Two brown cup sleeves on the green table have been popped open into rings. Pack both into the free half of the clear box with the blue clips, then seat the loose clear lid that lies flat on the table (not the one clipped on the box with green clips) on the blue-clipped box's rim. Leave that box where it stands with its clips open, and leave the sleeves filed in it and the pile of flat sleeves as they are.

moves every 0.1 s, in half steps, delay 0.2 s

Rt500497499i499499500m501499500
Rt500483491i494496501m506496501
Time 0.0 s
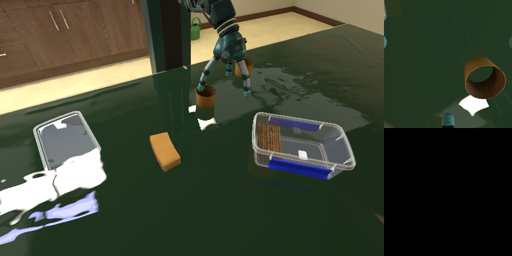C546 R529594394499599489430507571148t500416653i573542653m427542653e500545476

Rt500476485i480489506m520489506
Ri480489505m520489505
Ri480489503m520489503
Rt500497498i480489501m520489501
Ri480489500m520489500
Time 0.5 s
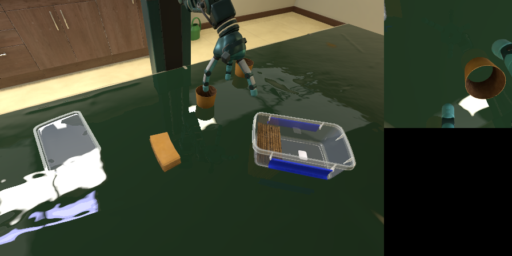C546 R529594394499599489430507571139t500393638i554531658m446531658e500545476

Ri481489498m519489498
Ri481489496m519489496
Rt500499499i484491495m516491495
Rt500498499i489494496m511494496
hold
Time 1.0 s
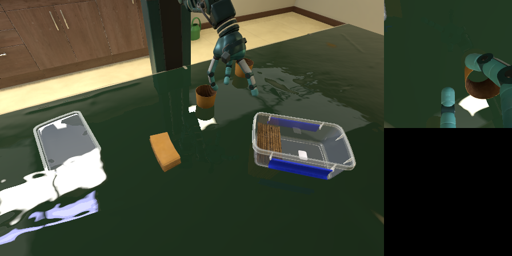C546 R529594394499599489430507571095t500391638i525515655m475515655e500545476

Rt500498499
Rt500497499
R505492510500498500500t500497498
R515478527502496498500
R529480553503484494500
R544494578507468487500t500499499
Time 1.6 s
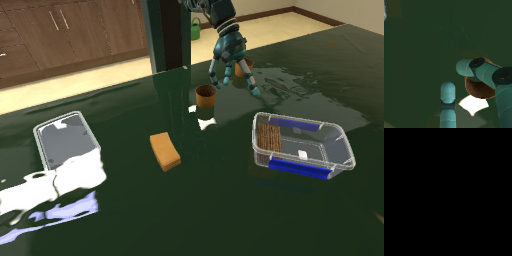C546 R530593395499599489430507571087t500386635i518510652m482510652e500545477

R551510593510452483500
R556518599510442477500
R556522601507436471500
R556522601505436467500
R556522601503436466500
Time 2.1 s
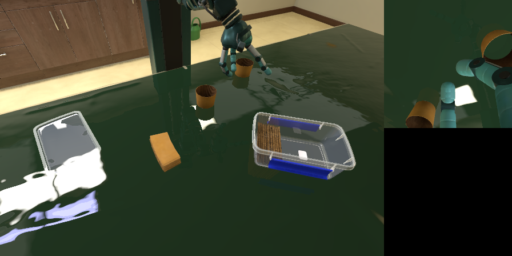C546 R541593415513599497412513546087t500385634i518510652m482510652e497548487

R558522603499438466500
R556524601496442464500
R554524595494446464500
R548522584493456469500
R541522572496470478500
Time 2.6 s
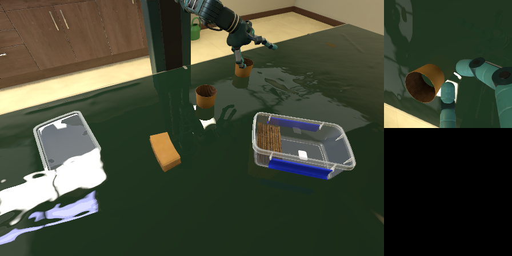C546 R557598442539591512409540493087t500385634i518510652m482510652e495549495

R532524555497482486500
R522524540
R512518523
R505508510
hold
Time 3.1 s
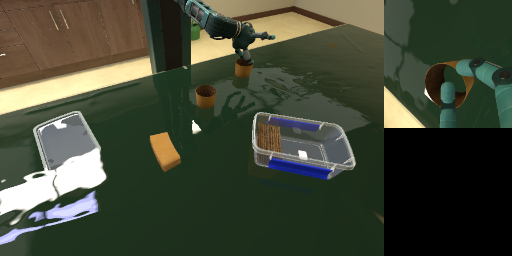C546 R567604460550584519422554469087t500385634i518510652m482510652e493549499

hold
hold
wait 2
Re500508500
Re500514502
Re498518502
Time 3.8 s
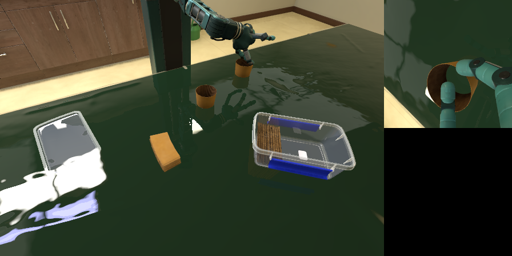C546 R567605461550584520422554470087t500385634i518510652m482510652e493549499

Re498520502
R500498500500498498500e498524502
Re498526504
Re498530504
Re498532504
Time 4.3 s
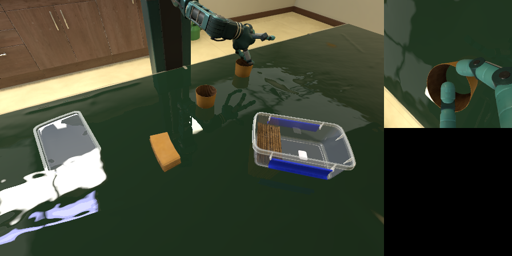C546 R567605461551584520422555469087t500385634i518510652m482510652e493553500

Re498536504
Re498538502
Re498540502
Re500542500
Re500544500
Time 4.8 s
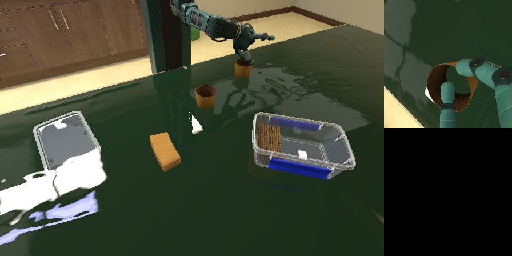C546 R567605461551584520422555469087t500385634i518510652m482510652e492562501

R500498500e502544498
Re502544496
Re503544494
Re503544494
Re505544491
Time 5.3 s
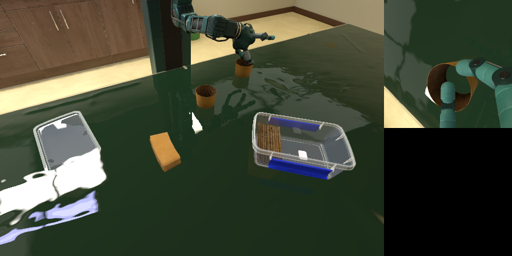C546 R567605461551584520422555469087t500385634i518510652m482510652e492573501

Re505544489
R500500500e507544489
Re507544487
Re509544485
Re508544483
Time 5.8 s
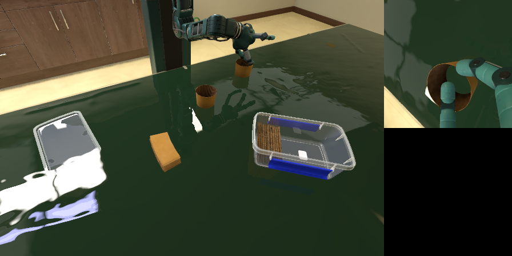C546 R567605461551584520422555469087t500385634i518510652m482510652e493585499

Re510544483
Re510542481
Re512540479
R500502500e512538479
Re510532481
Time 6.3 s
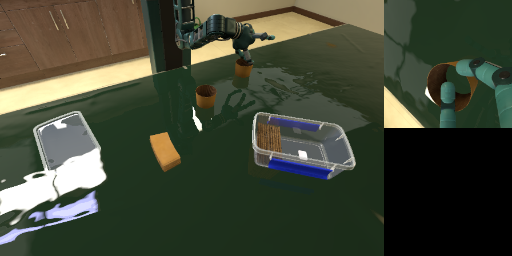C546 R567605461551584520422555469087t500385634i518510652m482510652e496597495

Re508526483
Re509520485
Re507518487
hold
Re505512491
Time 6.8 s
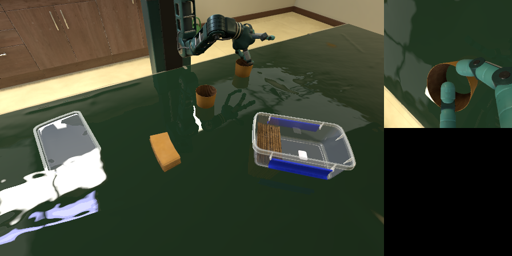C546 R567605461551584520422555469087t500385634i518510652m482510652e498605490

hold
hold
hold
hold
R500524504
R503546506
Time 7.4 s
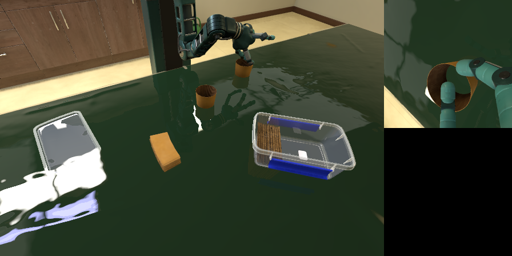C546 R567605461551584520422555469087t500385634i518510652m482510652e499607489

R501550506
R500540502
R500524500
hold
hold
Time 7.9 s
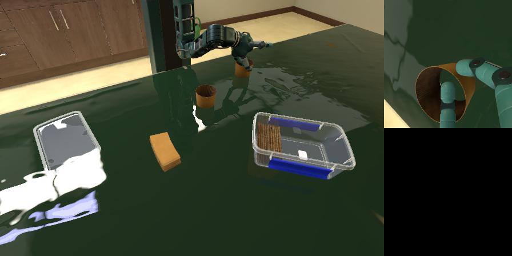C546 R568614462551584520422555469087t500385634i518510652m482510652e496608494

hold
Ri491495500m509495500
hold
Ri490494499m510494499
hold
hold
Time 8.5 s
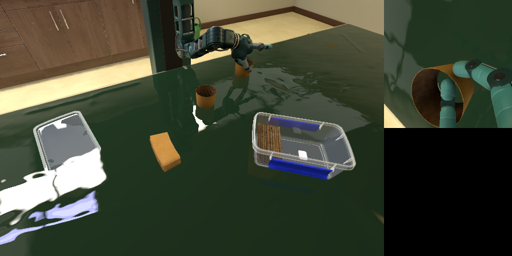C546 R568615462551584520422555469079t500385634i512507653m488507653e496608495

Ri496498498m504498498
Ri494496497m506496497
Ri492495496m508495496
Ri491495495m509495495
Ri490494494m510494494
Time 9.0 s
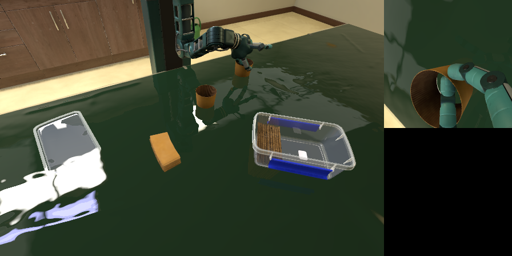C546 R568615462551584520422555469072t500385634i507504652m493504652e496608495

Ri489494493m511494493
hold
R500496498
R501474490500500502500
R506452475500502502500
R512444443500508502500
R519450410500514504500
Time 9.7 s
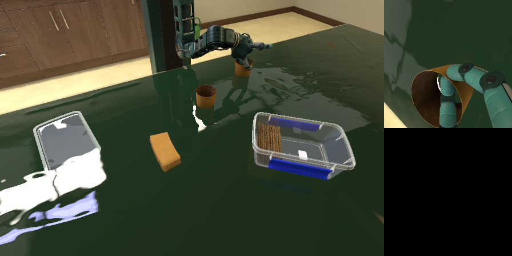C546 R568613461551584520422554469070t500385634i507504652m494504652e497608493

R523458387501524508500
R524464379499534508500
R524466379499540508500
R524468379499542508500
R524470377497544506500
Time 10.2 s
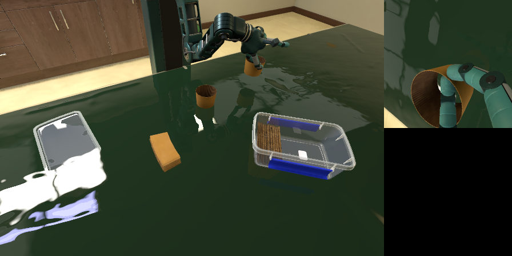C546 R573601437549586512415551484070t500385634i507504652m494504652e507603472

R526472377496544504500
R526472377496544502500
R526474377496544500500
R524476377494546499500
R524476377494546497500
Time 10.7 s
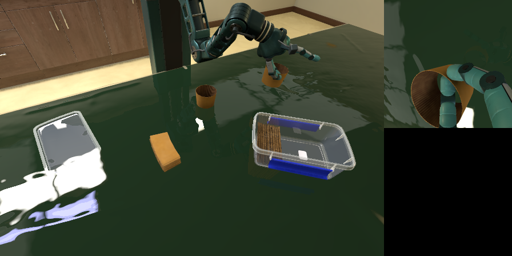C546 R579593405545589493413546517070t500385634i507504652m494504652e515593456

R526476377493544495500
R526480377493542493500
R526488379493540493500
R525494383493534493500
R520504398495524494500
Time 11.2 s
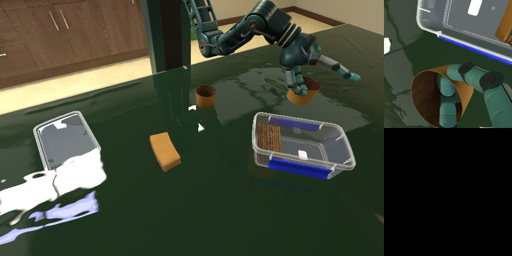C546 R586586372542587473427550547070t500385634i507504652m494504652e523581444

R515514412496516496500
R512524435
R508528457496504498500
R504520480
hold
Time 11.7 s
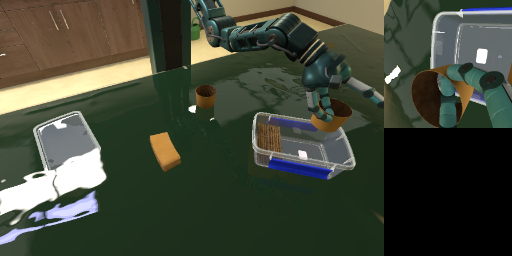C546 R591587347539584463439554559070t500385634i507504652m494504652e528566434

R500502500500500500500
R500502500
hold
hold
R502522500
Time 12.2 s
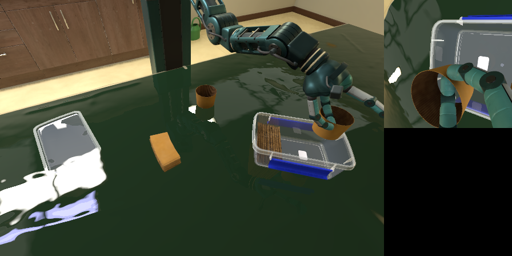C546 R591590344539584462440554559070t500385634i507504652m494504652e528564433

R502544500
R502564500
R500570500
R500572500
R500564500
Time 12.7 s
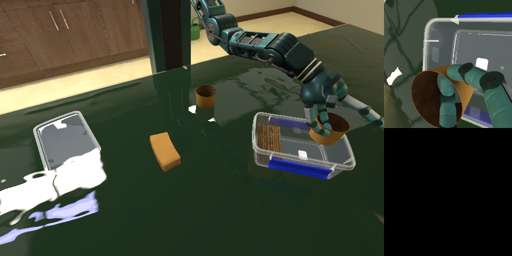C546 R592598344539584462440554559070t500385634i507504652m494504652e528566434

R500550500
R498538500
R498520500
hold
R500500500
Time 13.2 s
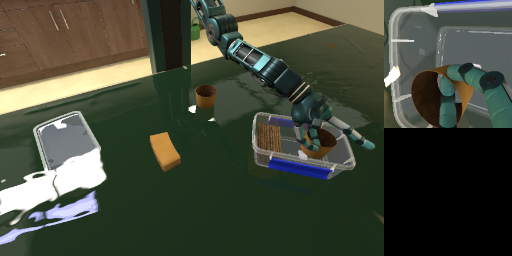C546 R592613344539584462440554559070t500385634i507504652m494504652e528565434

hold
hold
Ri508505500m492505500
hold
Ri508505500m492505500
Ri509505500m491505500
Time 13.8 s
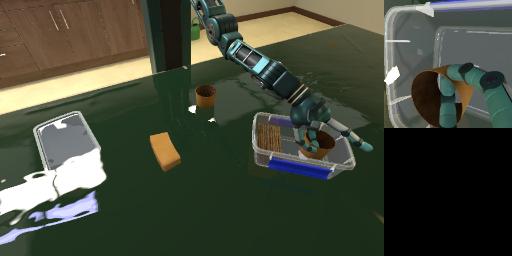C546 R591614344539584462440554559072t500385634i507504652m493504651e528565433

Ri505503501m495503501
Ri502501501m498501501
hold
hold
hold
R500472500
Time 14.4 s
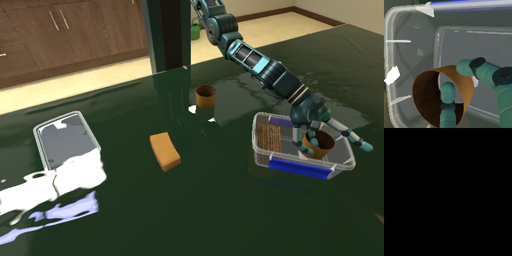C546 R592614344539584462440554559087t500385634i518510652m482510652e528565433

R500442502
R493418509
R482414522
R460436544500498500500
R438468566500494500500
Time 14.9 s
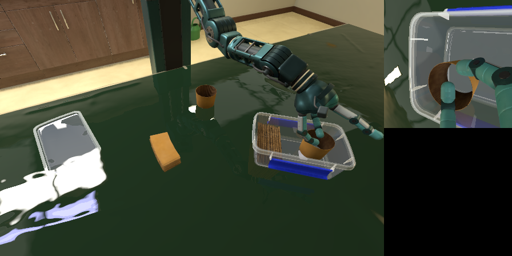C546 R591601345539584462440555559087t500385634i517510652m483510652e527568435

R424490584500490500500
R417498593502488500500
R415504595502486502500
R415506595502486502500
R417508595500486502500
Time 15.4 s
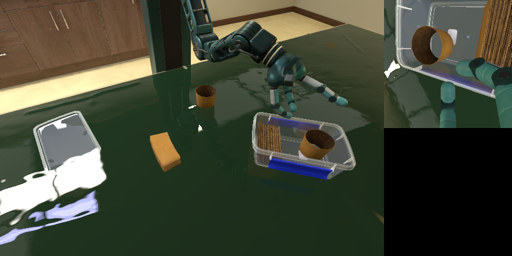C546 R573594364541584464437555555087t500385634i517510652m483510652e516586446

R417510595502486500500
R415512595502486500500
R415514595502484500500
R415516595500484500500
R417516593500486500500
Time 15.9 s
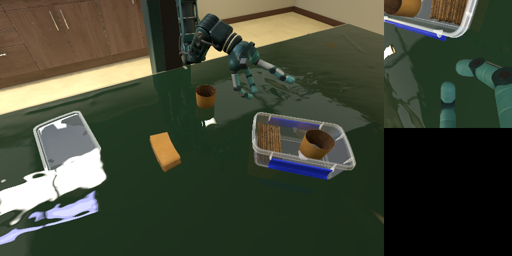C546 R550597389545584469431554547087t500385634i517510652m483510652e502599462

R418516590500486500500
R422516586502488500500
R431518577502490500500
R442518564
R456522546500496500500
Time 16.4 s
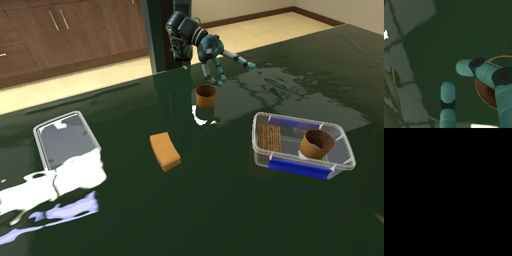C546 R529601413548584474426554540087t500385634i517510652m483510652e492606481

R471524533
R486518517
hold
hold
hold
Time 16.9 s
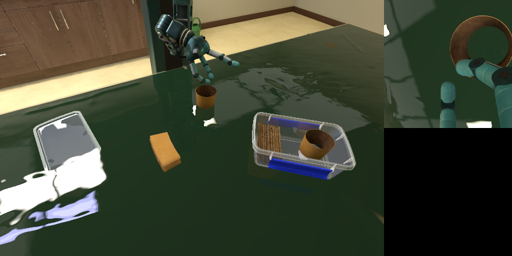C546 R521605423549584475425555538087t500385634i517510652m483510652e492608493

R500522500
R500542500
R500546500
R500538500
R500522500
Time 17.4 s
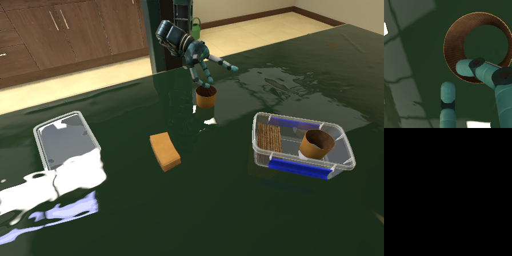C546 R521611423549584476425554538087t500385634i517510652m483510652e492608496

R500508500
hold
hold
Ri491495500m508495500
Rm509495500
Ri490494499m510494499
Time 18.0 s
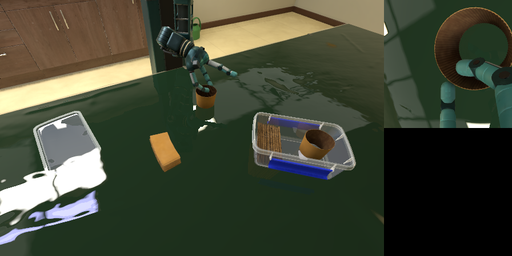C546 R521615423549584476425554538087t500385634i517510652m483510652e493608499

hold
hold
Ri496497498m504497498
Ri494496497m506496497
Ri492495495m508495495
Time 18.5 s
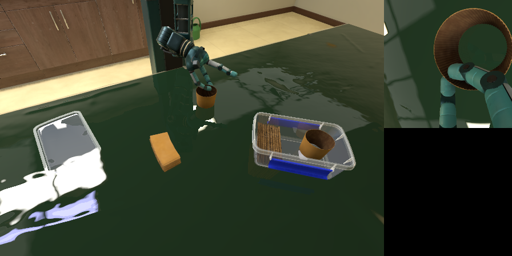C546 R521615423549584476425554538072t500385634i508505653m492505652e493608499

Ri491495494m509495494
Ri490494493m510494493
Ri489494493m511494493
hold
R500496500
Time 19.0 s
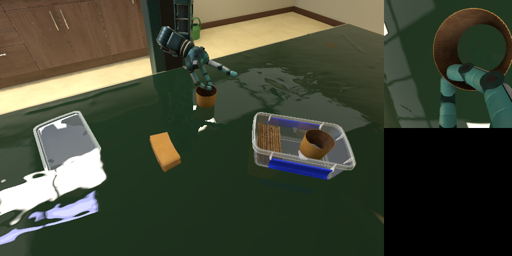C546 R521615423549584476425554538070t500385634i507504651m493504651e493608499

R504474496
R511450487
R529432465500498500500
R547428445500496500500
R561430428500494500500
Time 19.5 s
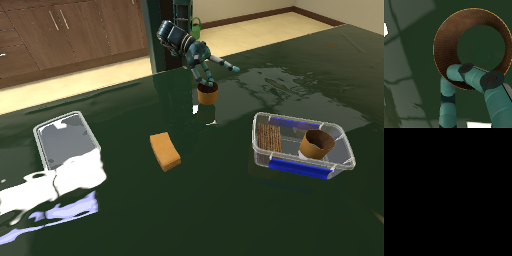C546 R522608421549584476425554538070t500385634i506504651m493504651e492608495

R568436419500492500500
R572442415500492500500
R572448413500492500500
R574456412500492498500
R576462410498492498500
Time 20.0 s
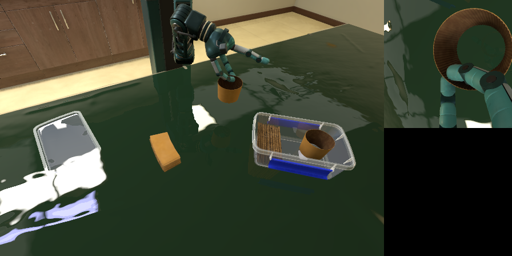C546 R539591401549584479423554533070t500385634i506504651m493504651e494602466

R577472406498492500500
R579480404498490500500
R579490404498490498500
R577500404498492498500
R573510406498494498500
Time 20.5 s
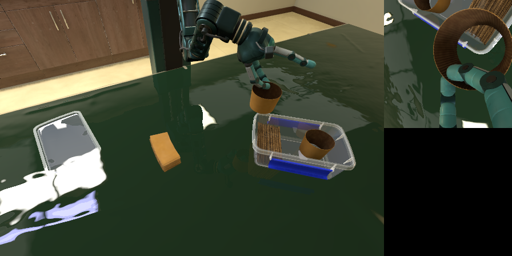C546 R560583377551584484420554526070t500385634i506504651m493504651e504586443

R570516413498494498500
R563522424498496498500
R550524435
R536528452498500500500
R521528468
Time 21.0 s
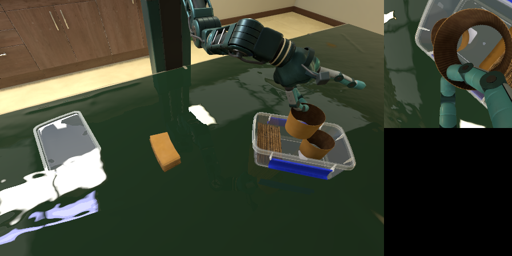C546 R579586355553584488419554522070t500385634i506504651m493504651e514566428

R508522483
hold
hold
hold
hold
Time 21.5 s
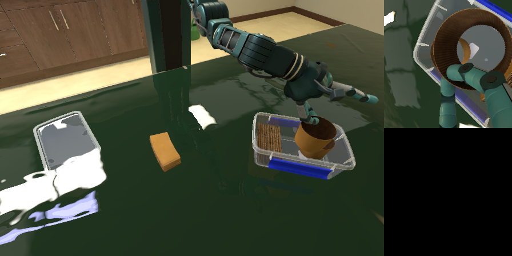C546 R583590350553584487419554521070t500385634i506504651m493504651e518554423

hold
Re500506500
R500498500
Re500516500
Re500520498
Re500526498
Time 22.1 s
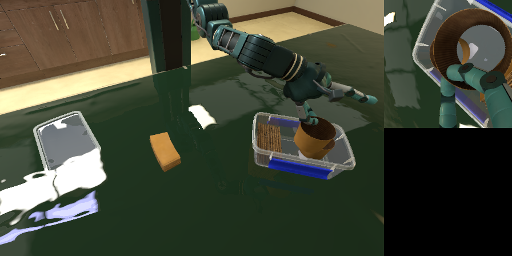C546 R583590350553584487419554521070t500385634i506504651m493504651e518555423

Re502524498
Re502526496
Re502526496
Re502528496
Re501528494
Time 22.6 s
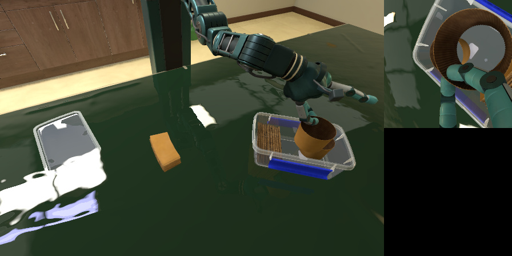C546 R583590349553584487419554521070t500385634i506504651m493504651e518561423

Re501526494
Re501524494
Re501520494
Re502520496
Re502516496
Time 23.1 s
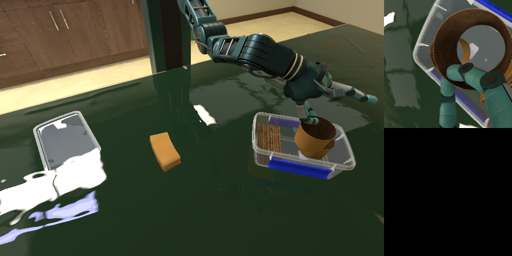C546 R583590349553584487419554521070t500385634i506504651m493504651e518568421

Re502514496
R500500500e502512498
R500502500e500510500
Re500506500
hold
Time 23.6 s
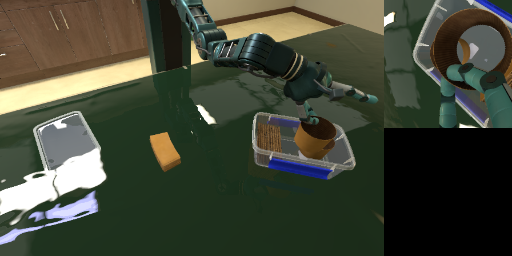C546 R583590349553584487419554521070t500385634i506504651m493504651e519573420

hold
hold
R492522501
R486544501
R490564499
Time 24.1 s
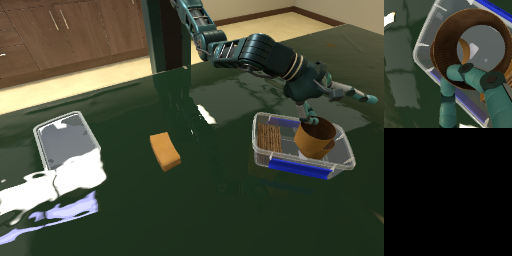C546 R583590349553584487419554521070t500385634i506504651m493504651e519573420

R502570498
R508572499
R508566501
R506552499
R504540500
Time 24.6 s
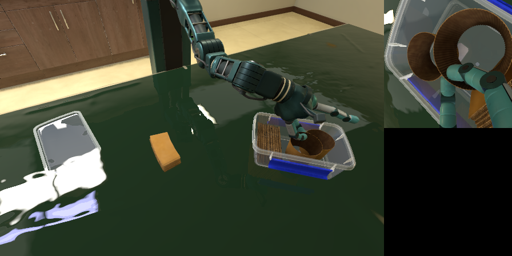C546 R582607349553584487419554521070t500385634i506504651m493504651e517581422

R504522500
hold
hold
hold
Ri508505500m492505500
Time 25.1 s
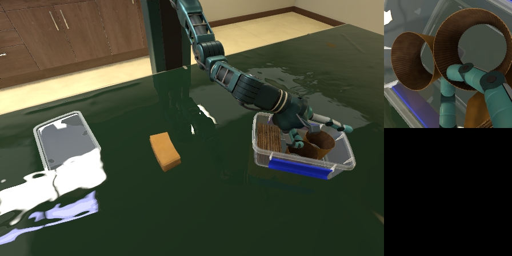C546 R583614349553584487419554521070t500385634i506504651m493504651e518583423

hold
Ri508505500m492505500
Ri508504500m492504500
Ri503502501m497502501
Ri501500501m499500501
Rm501499501
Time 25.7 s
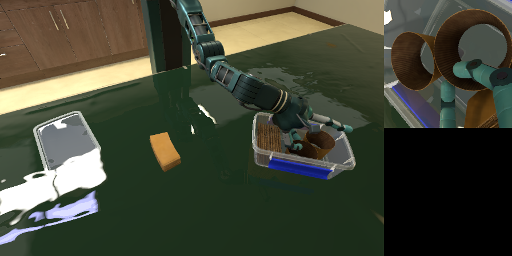C546 R583614349553584487419554521084t500385634i515509651m485509651e518583423

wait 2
R500470500
R498438500498500500500
R486410499492500499500
R468408501486502497500
R428434499482506500500
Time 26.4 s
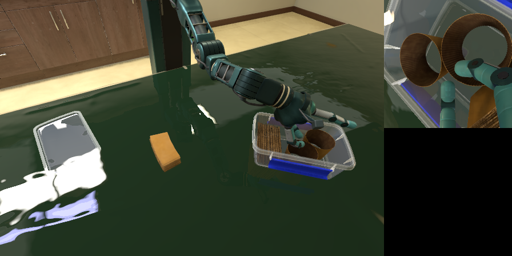C546 R583608349553584486419554521085t500385634i516509652m484509652e518582422

R391468495484510504500
R373494492491514509500
R369504493497518512500
R369512497504522516500
R371514497508526517500
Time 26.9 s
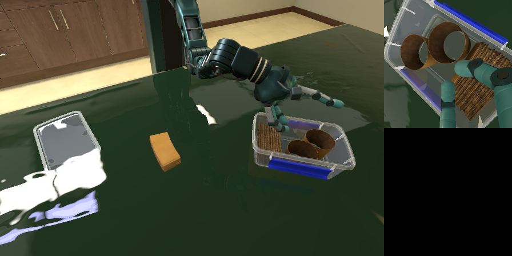C546 R562594348549582472419555519085t500385634i516509652m484509652e508590423

R371514497510530515500
R371516499509532511500
R371516501507536509500
R372516503505538510500
R372516505505540508500
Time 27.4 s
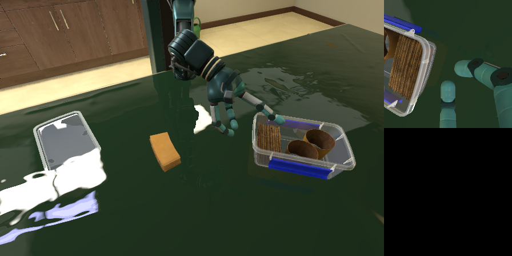C546 R527598347531589467421544542085t500385634i516509652m484509652e494595425

R372518507505542506500
R372518509504544504500
R372518511504544502500
R373518512504544500500
R373518514504544500500
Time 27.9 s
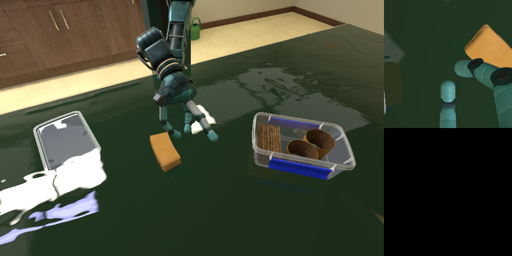C546 R493602348513592462440538570085t500385634i516509652m484509652e482601429

R371518519504546500500
R374518522502546500500
R374518524502546500500
R374518528502546500500
R375518532504544500500
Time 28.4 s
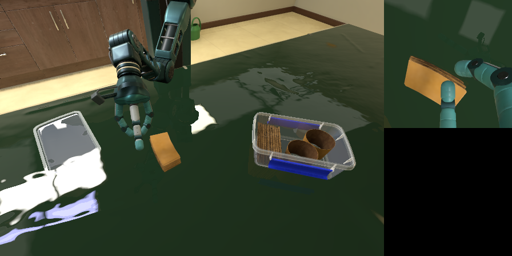C546 R459607352499593463474536590085t500385634i516509652m484509652e470605435

R377518536504544498500
R377518536506542497500
R377518536510540495500
R379518536513536493500
R385518533517532490500
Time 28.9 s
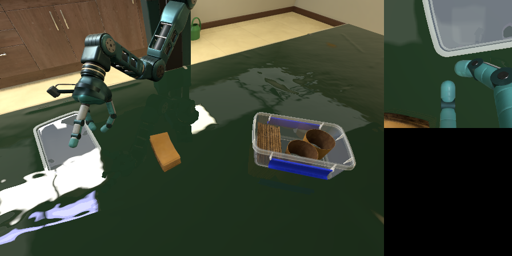C546 R425612361487594469512533594085t500385634i516509652m484509652e459605440

R396518528521526488500
R412516523523520486500
R435518516523514484500
R455522512522508482500
R477516506517504488500
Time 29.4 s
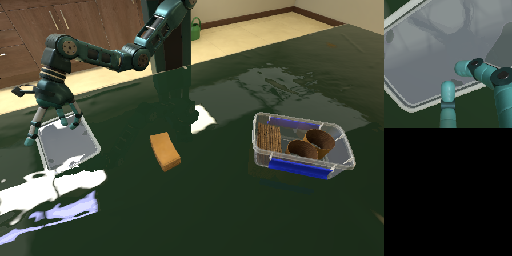C546 R397617370491599488539514591085t500385634i516509652m484509652e445591439

hold
hold
hold
hold
Ri508505503m492505503
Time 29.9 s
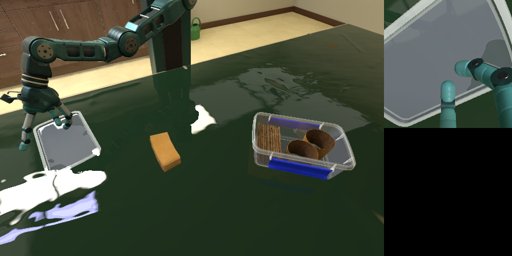C546 R391620372500600500544500590085t500385634i516509652m484509652e440577436

Rt500502501i532518505m468519505
Rt500504501i559534497m441534497
Rt500506501i565537485m435538485
Rt500503500i549528480m451528480
Rt500497497i526515484m474515484
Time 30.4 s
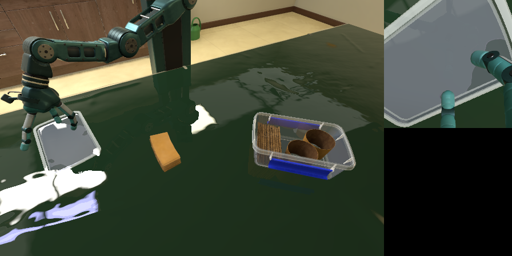C546 R391620372500600500544500590129t500387635i546526658m454526658e440577437

Rt500494495
Rt500496496
Rt500500498
hold
R500506500
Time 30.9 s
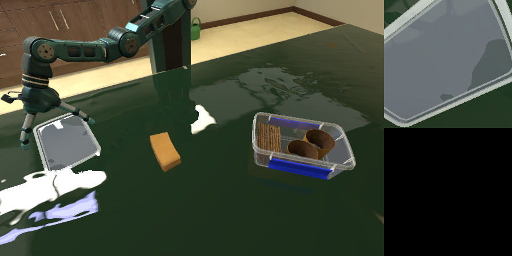C546 R391620372500600500544500590148t500391636i594554638m406554638e440577437

R500514500
R500520502
R500522502
R500522500
R500524500
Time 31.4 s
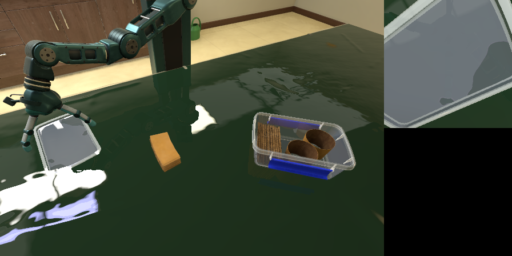C546 R391623372500600500544500590148t500392635i594555637m406555638e440578437

R500522500
R500522500
R500514500
R500508500
hold
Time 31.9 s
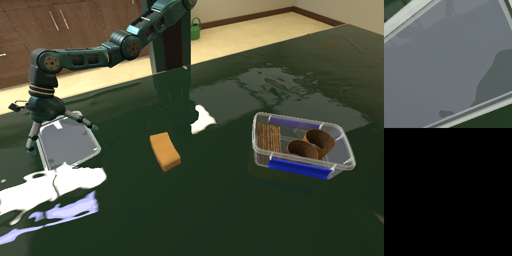C546 R391629372500600500544500590148t500392635i594555637m406555638e440580437

hold
Rt500501501
R500500500t500505505i495497503m505497503
R500502500
Rt500505504m504498502
Rt500505504i496498503m504498502
Rt500505504i496497503m504498503
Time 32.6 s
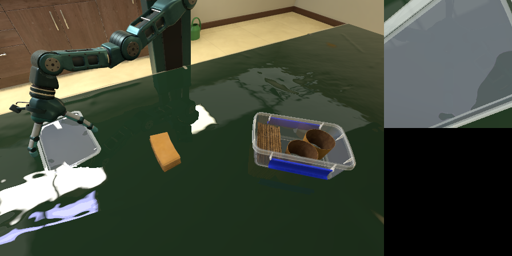C546 R391629372500600500544500590148t500395639i591553639m409553640e441581437

Rt500505504m504498503
R502504500500500498500t500506504m504498503
Rt500502501i500500499m501500500
Rt500505502i496498503m504498502
Rt500506503i493496505m506497504
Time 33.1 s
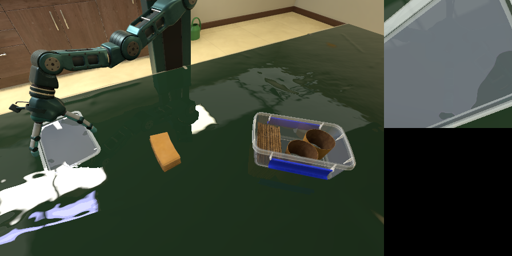C546 R391629371500600500543500590148t500399642i589551641m411551641e440581437

Ri493496505
Rt500507504i492495505m507496504
Ri493496504
R502502502
R504482502
R510456501502498500500
R528428495504494504500
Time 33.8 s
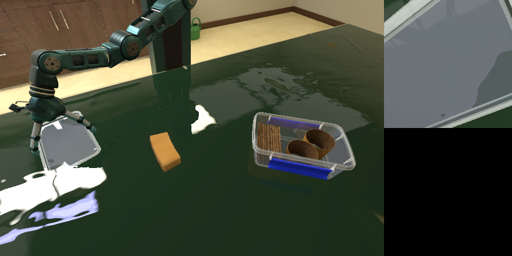C546 R391629372500600500543500590148t500400643i587550642m413550642e440581437

R548414493507486507500
R559414490511472513500
R559422490518460518500
R549436487522454520500
R537450486522450522500
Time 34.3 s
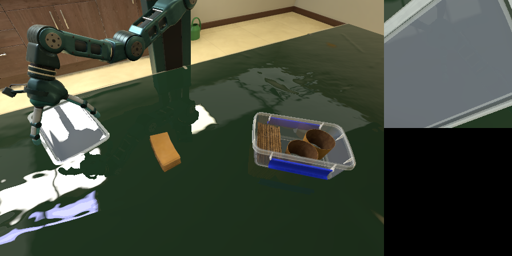C546 R401610370492600506530497595148t500400643i587550642m413550642e444579434

R527462487522450522500
R523470486522448520500
R519474484522448518500
R515478485520452516500
R509486491513470509500
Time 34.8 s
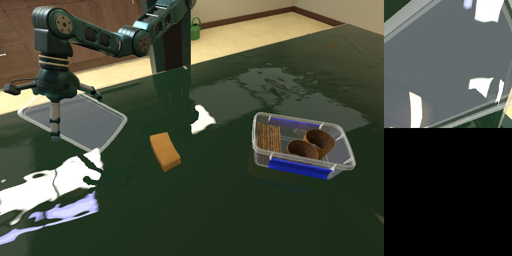C546 R408598367468593516487479597148t500400643i587550642m413550642e452572427

hold
R500500500500498500500
hold
hold
R500500500
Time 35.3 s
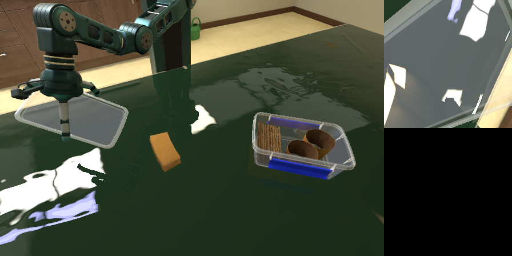C546 R409596365459590516471470591148t500400643i587550642m413550642e455569424

hold
Re500498500
R500500500e502494502
Re502492504
Re504490504
Re505490506
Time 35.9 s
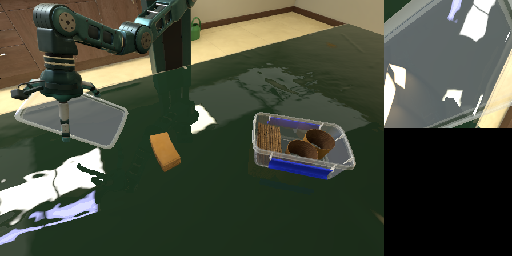C546 R409596365459590516471470591148t500400643i587550642m413550642e455569425

Re505486506
Re505486506
Re505486506
Re505484506
Re505482506
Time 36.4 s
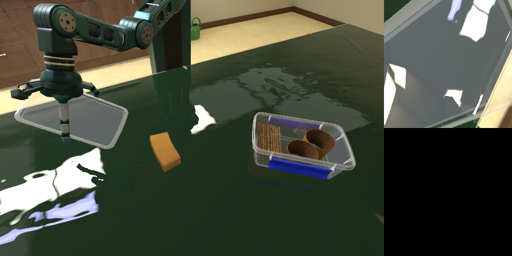C546 R409596365459590516471470591148t500400643i587550642m413550642e455565426

Re505484506
Re502486504
R500498500e502490504
Re502494502
Rt500506502m507495504
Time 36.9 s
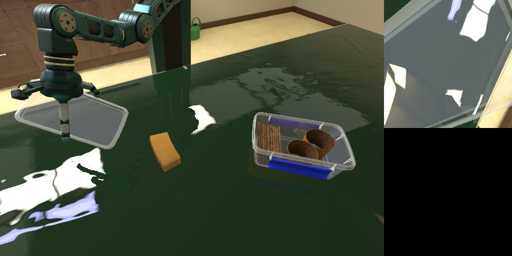C546 R409596365459590516471470591148t500400643i587550642m413550642e456561427

hold
hold
hold
R509490491509476507500
R516482480519450514500
R525480471524438518500
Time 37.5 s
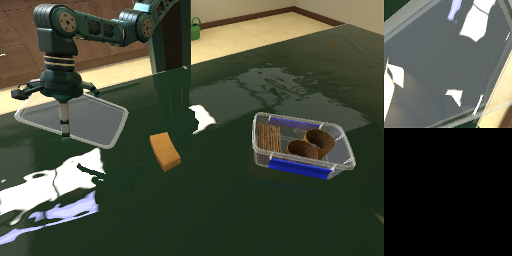C546 R409596365458589516470470591148t500400642i587550642m413550642e456560428

R527484471522438516500
R529486467519438514500
R531488467519438514500
R537490464519438512500
R542492462519436510500
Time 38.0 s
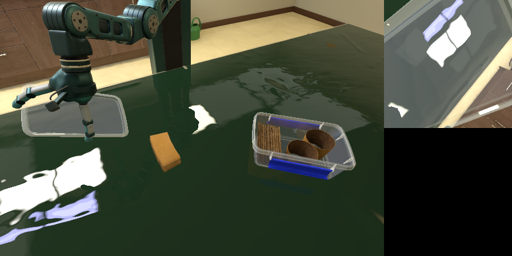C546 R415591357440580504435448555148t500400642i587550642m413550642e461556424

R546492461517436510500
R550494461515436509500
R554494461515434509500t500506504i496497503m506495504
R560494460515434507500
R567496461513434507500
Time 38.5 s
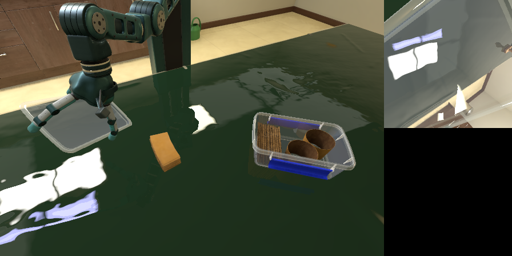C546 R427590346437575479423436503148t500400642i587550642m413550642e468552420

R571496461511434505500
R575498465511434505500
R577496466509434505500
R583500470506432503500
R586498472506432503500
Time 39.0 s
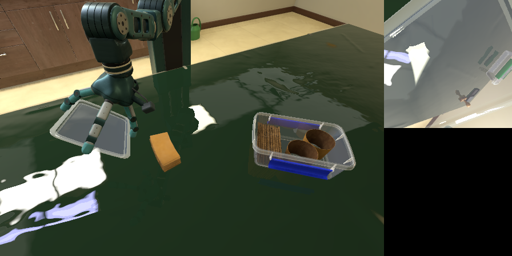C546 R446589336453575453442434453148t500400643i587550642m413550642e475549417

R588498475504432504500
R590498479504434504500
R593500485502434502500
R593498487500432502500
R594500493498432504500
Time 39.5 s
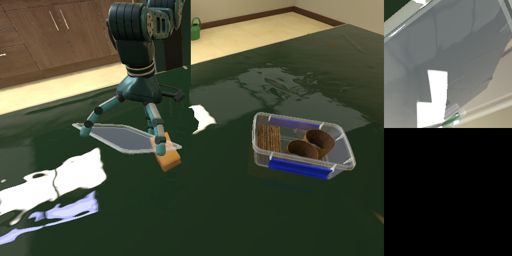C546 R470589328485577438483436425148t500400643i587550642m413550642e482547416

R594498495496432504500
R595500501496432504500
R593498503496432504500
R589498507495434507500
R586498512493434507500i496496502m506495504
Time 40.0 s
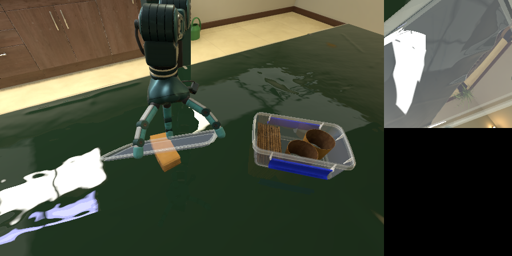C546 R496589327522576438531435431148t500400643i587550642m413550642e489547415

R582500516491432507500i496496502m506495504
R580500518489432507500i496496502m506495504
R577502523489434509500i496496503m506495504
R573502525489434511500i496496503m506495504
R567502526487436511500i496496503m506495504
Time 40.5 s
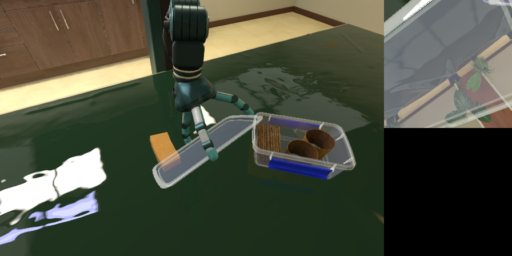C546 R519589331550574455568434468148t500400643i587550641m413550642e497549415

R563502526487436511500i496496503m506495504
R557504529487436513500i496496503m506495504
R551504527485436515500i496496503m506495504
R547506528483436516500i496496503m506495504
R543506528484436518500i496496503m506495504
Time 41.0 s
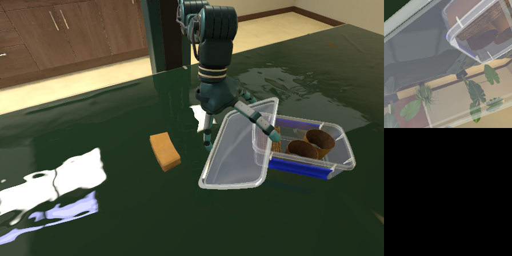C546 R535590339561577481580443520148t500400643i587550641m413550642e504551417

R541508528484438520500i496496503m506495504
R535508525482438520500i496496503m506495504
R530508523482438520500i496496503m506495504
R528508523482440522500t500506503i496496503m506495504
R526508520482440524500i496496503m506495504
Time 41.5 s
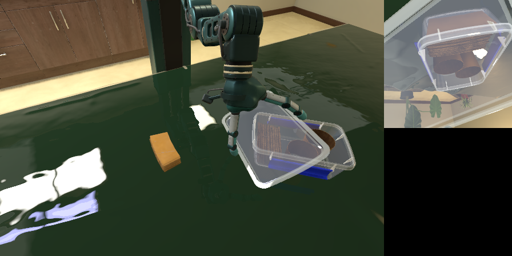C546 R546592347551586501561462569148t500400643i587550641m413550642e511555419

R524510518480440526500i496496504m506495505
R523510514481442528500i496496504m506495505
R527510513481442528500i496496503m506495504
R537508508483442530500i496496503m506495504
R541510506483448528500i496496503m506495504
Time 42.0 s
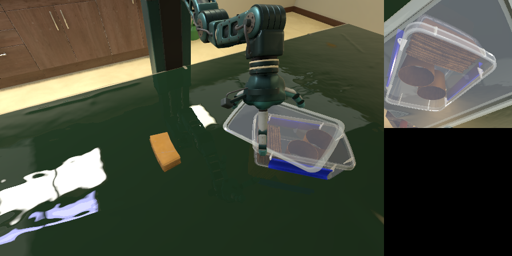C546 R552595351526596508521486597148t500400643i587550642m413550642e519559422

R530506503488466517500i496496503m506495504
Ri496496503m506495504
Ri496496503m506495504
Ri496496503m506495504
Ri496496503m506495504
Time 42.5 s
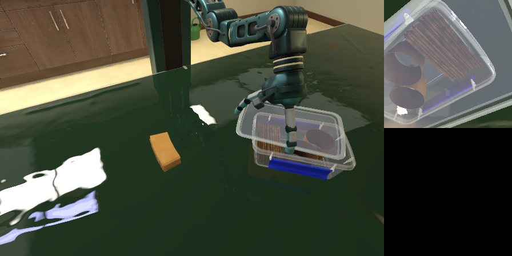C546 R558597352508600504491497600148t500400643i587550642m413550642e526559425

Ri496496503m506495504
R520504500499492506500i496496503m506495504
R550512497493480513500i496496503m506495504
R566520496491476515500i496496503m506495504
R558526496495484509500i496496503m506495504
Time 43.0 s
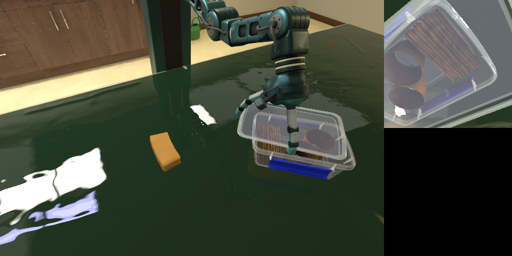C546 R560597352506600503487498599148t500400643i587550642m413550642e527558425

R536520496i496496503m506495504
R514510497498500500500i496496503m506495504
R502502498498500500500i496496503m506495504
Ri496496503m506495504
Ri496496503m506495504
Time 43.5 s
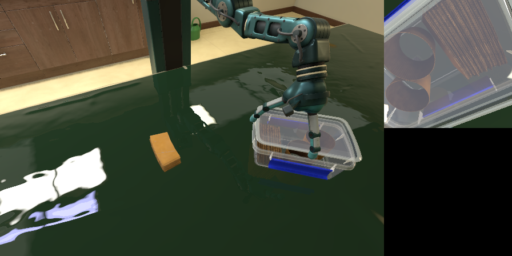C546 R570602351500600500478500598148t500400643i587550642m413550642e534548426

R500506500i496496503m506495504
R500520500i496496503m506495504
R498528500i496496503m505495504
R500528500i496496503m505495504
R500520500t500507503i496496502m506495503
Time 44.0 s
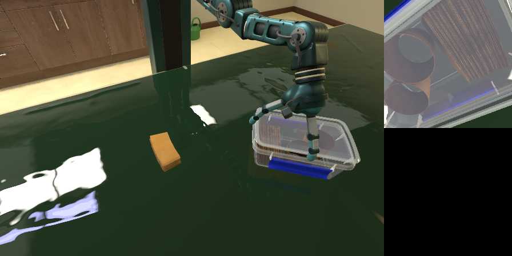C546 R570605351500600500478500598148t500400643i587550642m413550642e534548426

R502510500i496496502m506495503
Rt500506503i496496503m506495504
Ri496496503m506495504
Ri496496503m506495504
Rt500503501i498498501m503497502
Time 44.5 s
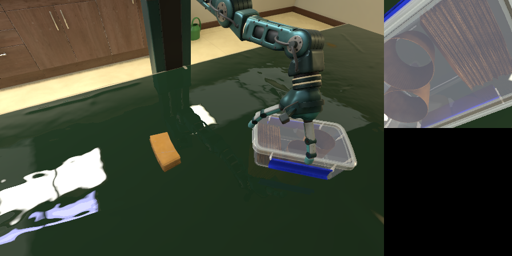C546 R570608351500600499478500598148t500400643i587550642m413550642e534548426

Rt500501500i500500499m500500499
Rt500499499i501501499m499501499
Rt500499499i502501499m498501499
R500500500500498500500t500498499i503502499m497502499
Rt500498498i503502498m497502498
Rt500493494i505503498m496503498
Rt500494495i504502498m496502498
Rt500496497
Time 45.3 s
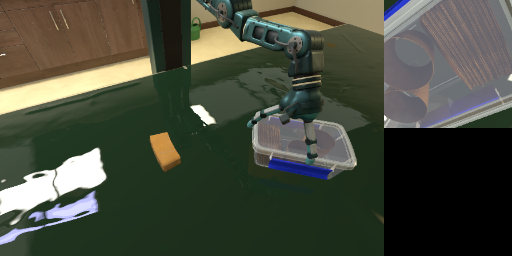C546 R570608351500600500477500597148t500397640i590552640m409552640e534548426

R500486500
R500464500i501500499
R498448502498500498500
R496446504492500497500
R493450511487500493500
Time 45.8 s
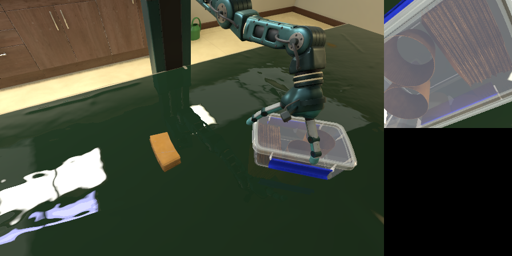C546 R571605351500600500477500597148t500391635i594554638m405555638e534549426

R492452519481500490500
R487452527477500488500
R483448534472500485500
R481444536472500485500
R481448534479500490500
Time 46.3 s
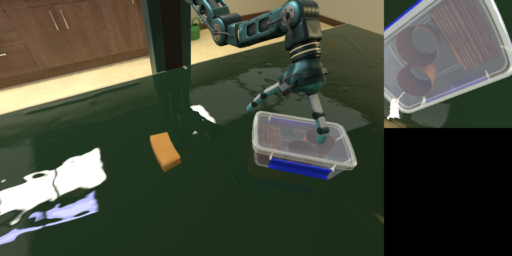C546 R569592354507599486478516596148t500391635i594554637m405555638e531566431

R486462525487500495500
R495482511
R500496500500500498500
hold
R500498500500500500500
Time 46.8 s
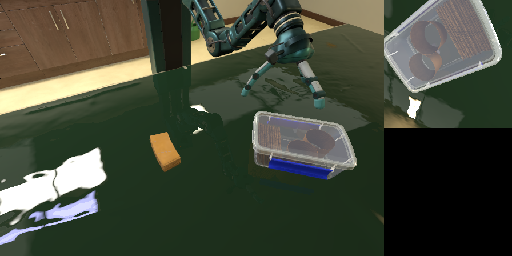C546 R565581361515594470480533592148t500391635i594554637m405555638e529577437

hold
hold
hold
hold
hold
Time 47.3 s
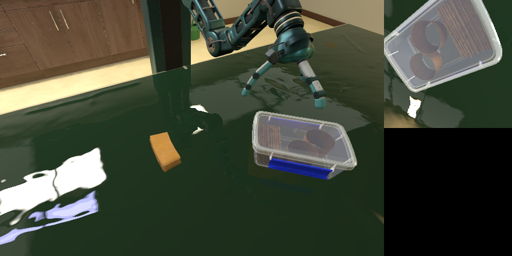C546 R565581361516594470480533592148t500391635i594554637m405555638e529577437

hold
hold
hold
hold
hold
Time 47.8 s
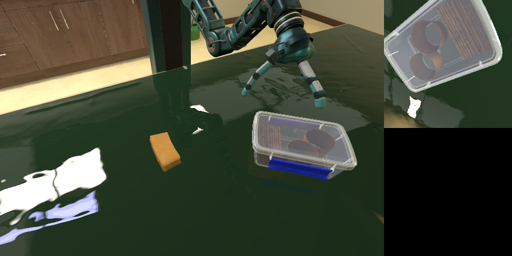C546 R565581361516594470480533592148t500391635i594554637m405555638e529577437

hold
hold
hold
hold
hold
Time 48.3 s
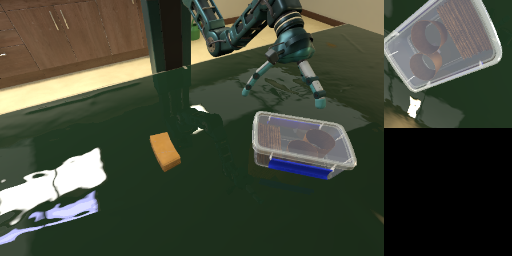C546 R565581361516594470480533592148t500391635i594554637m405555638e529577437

done
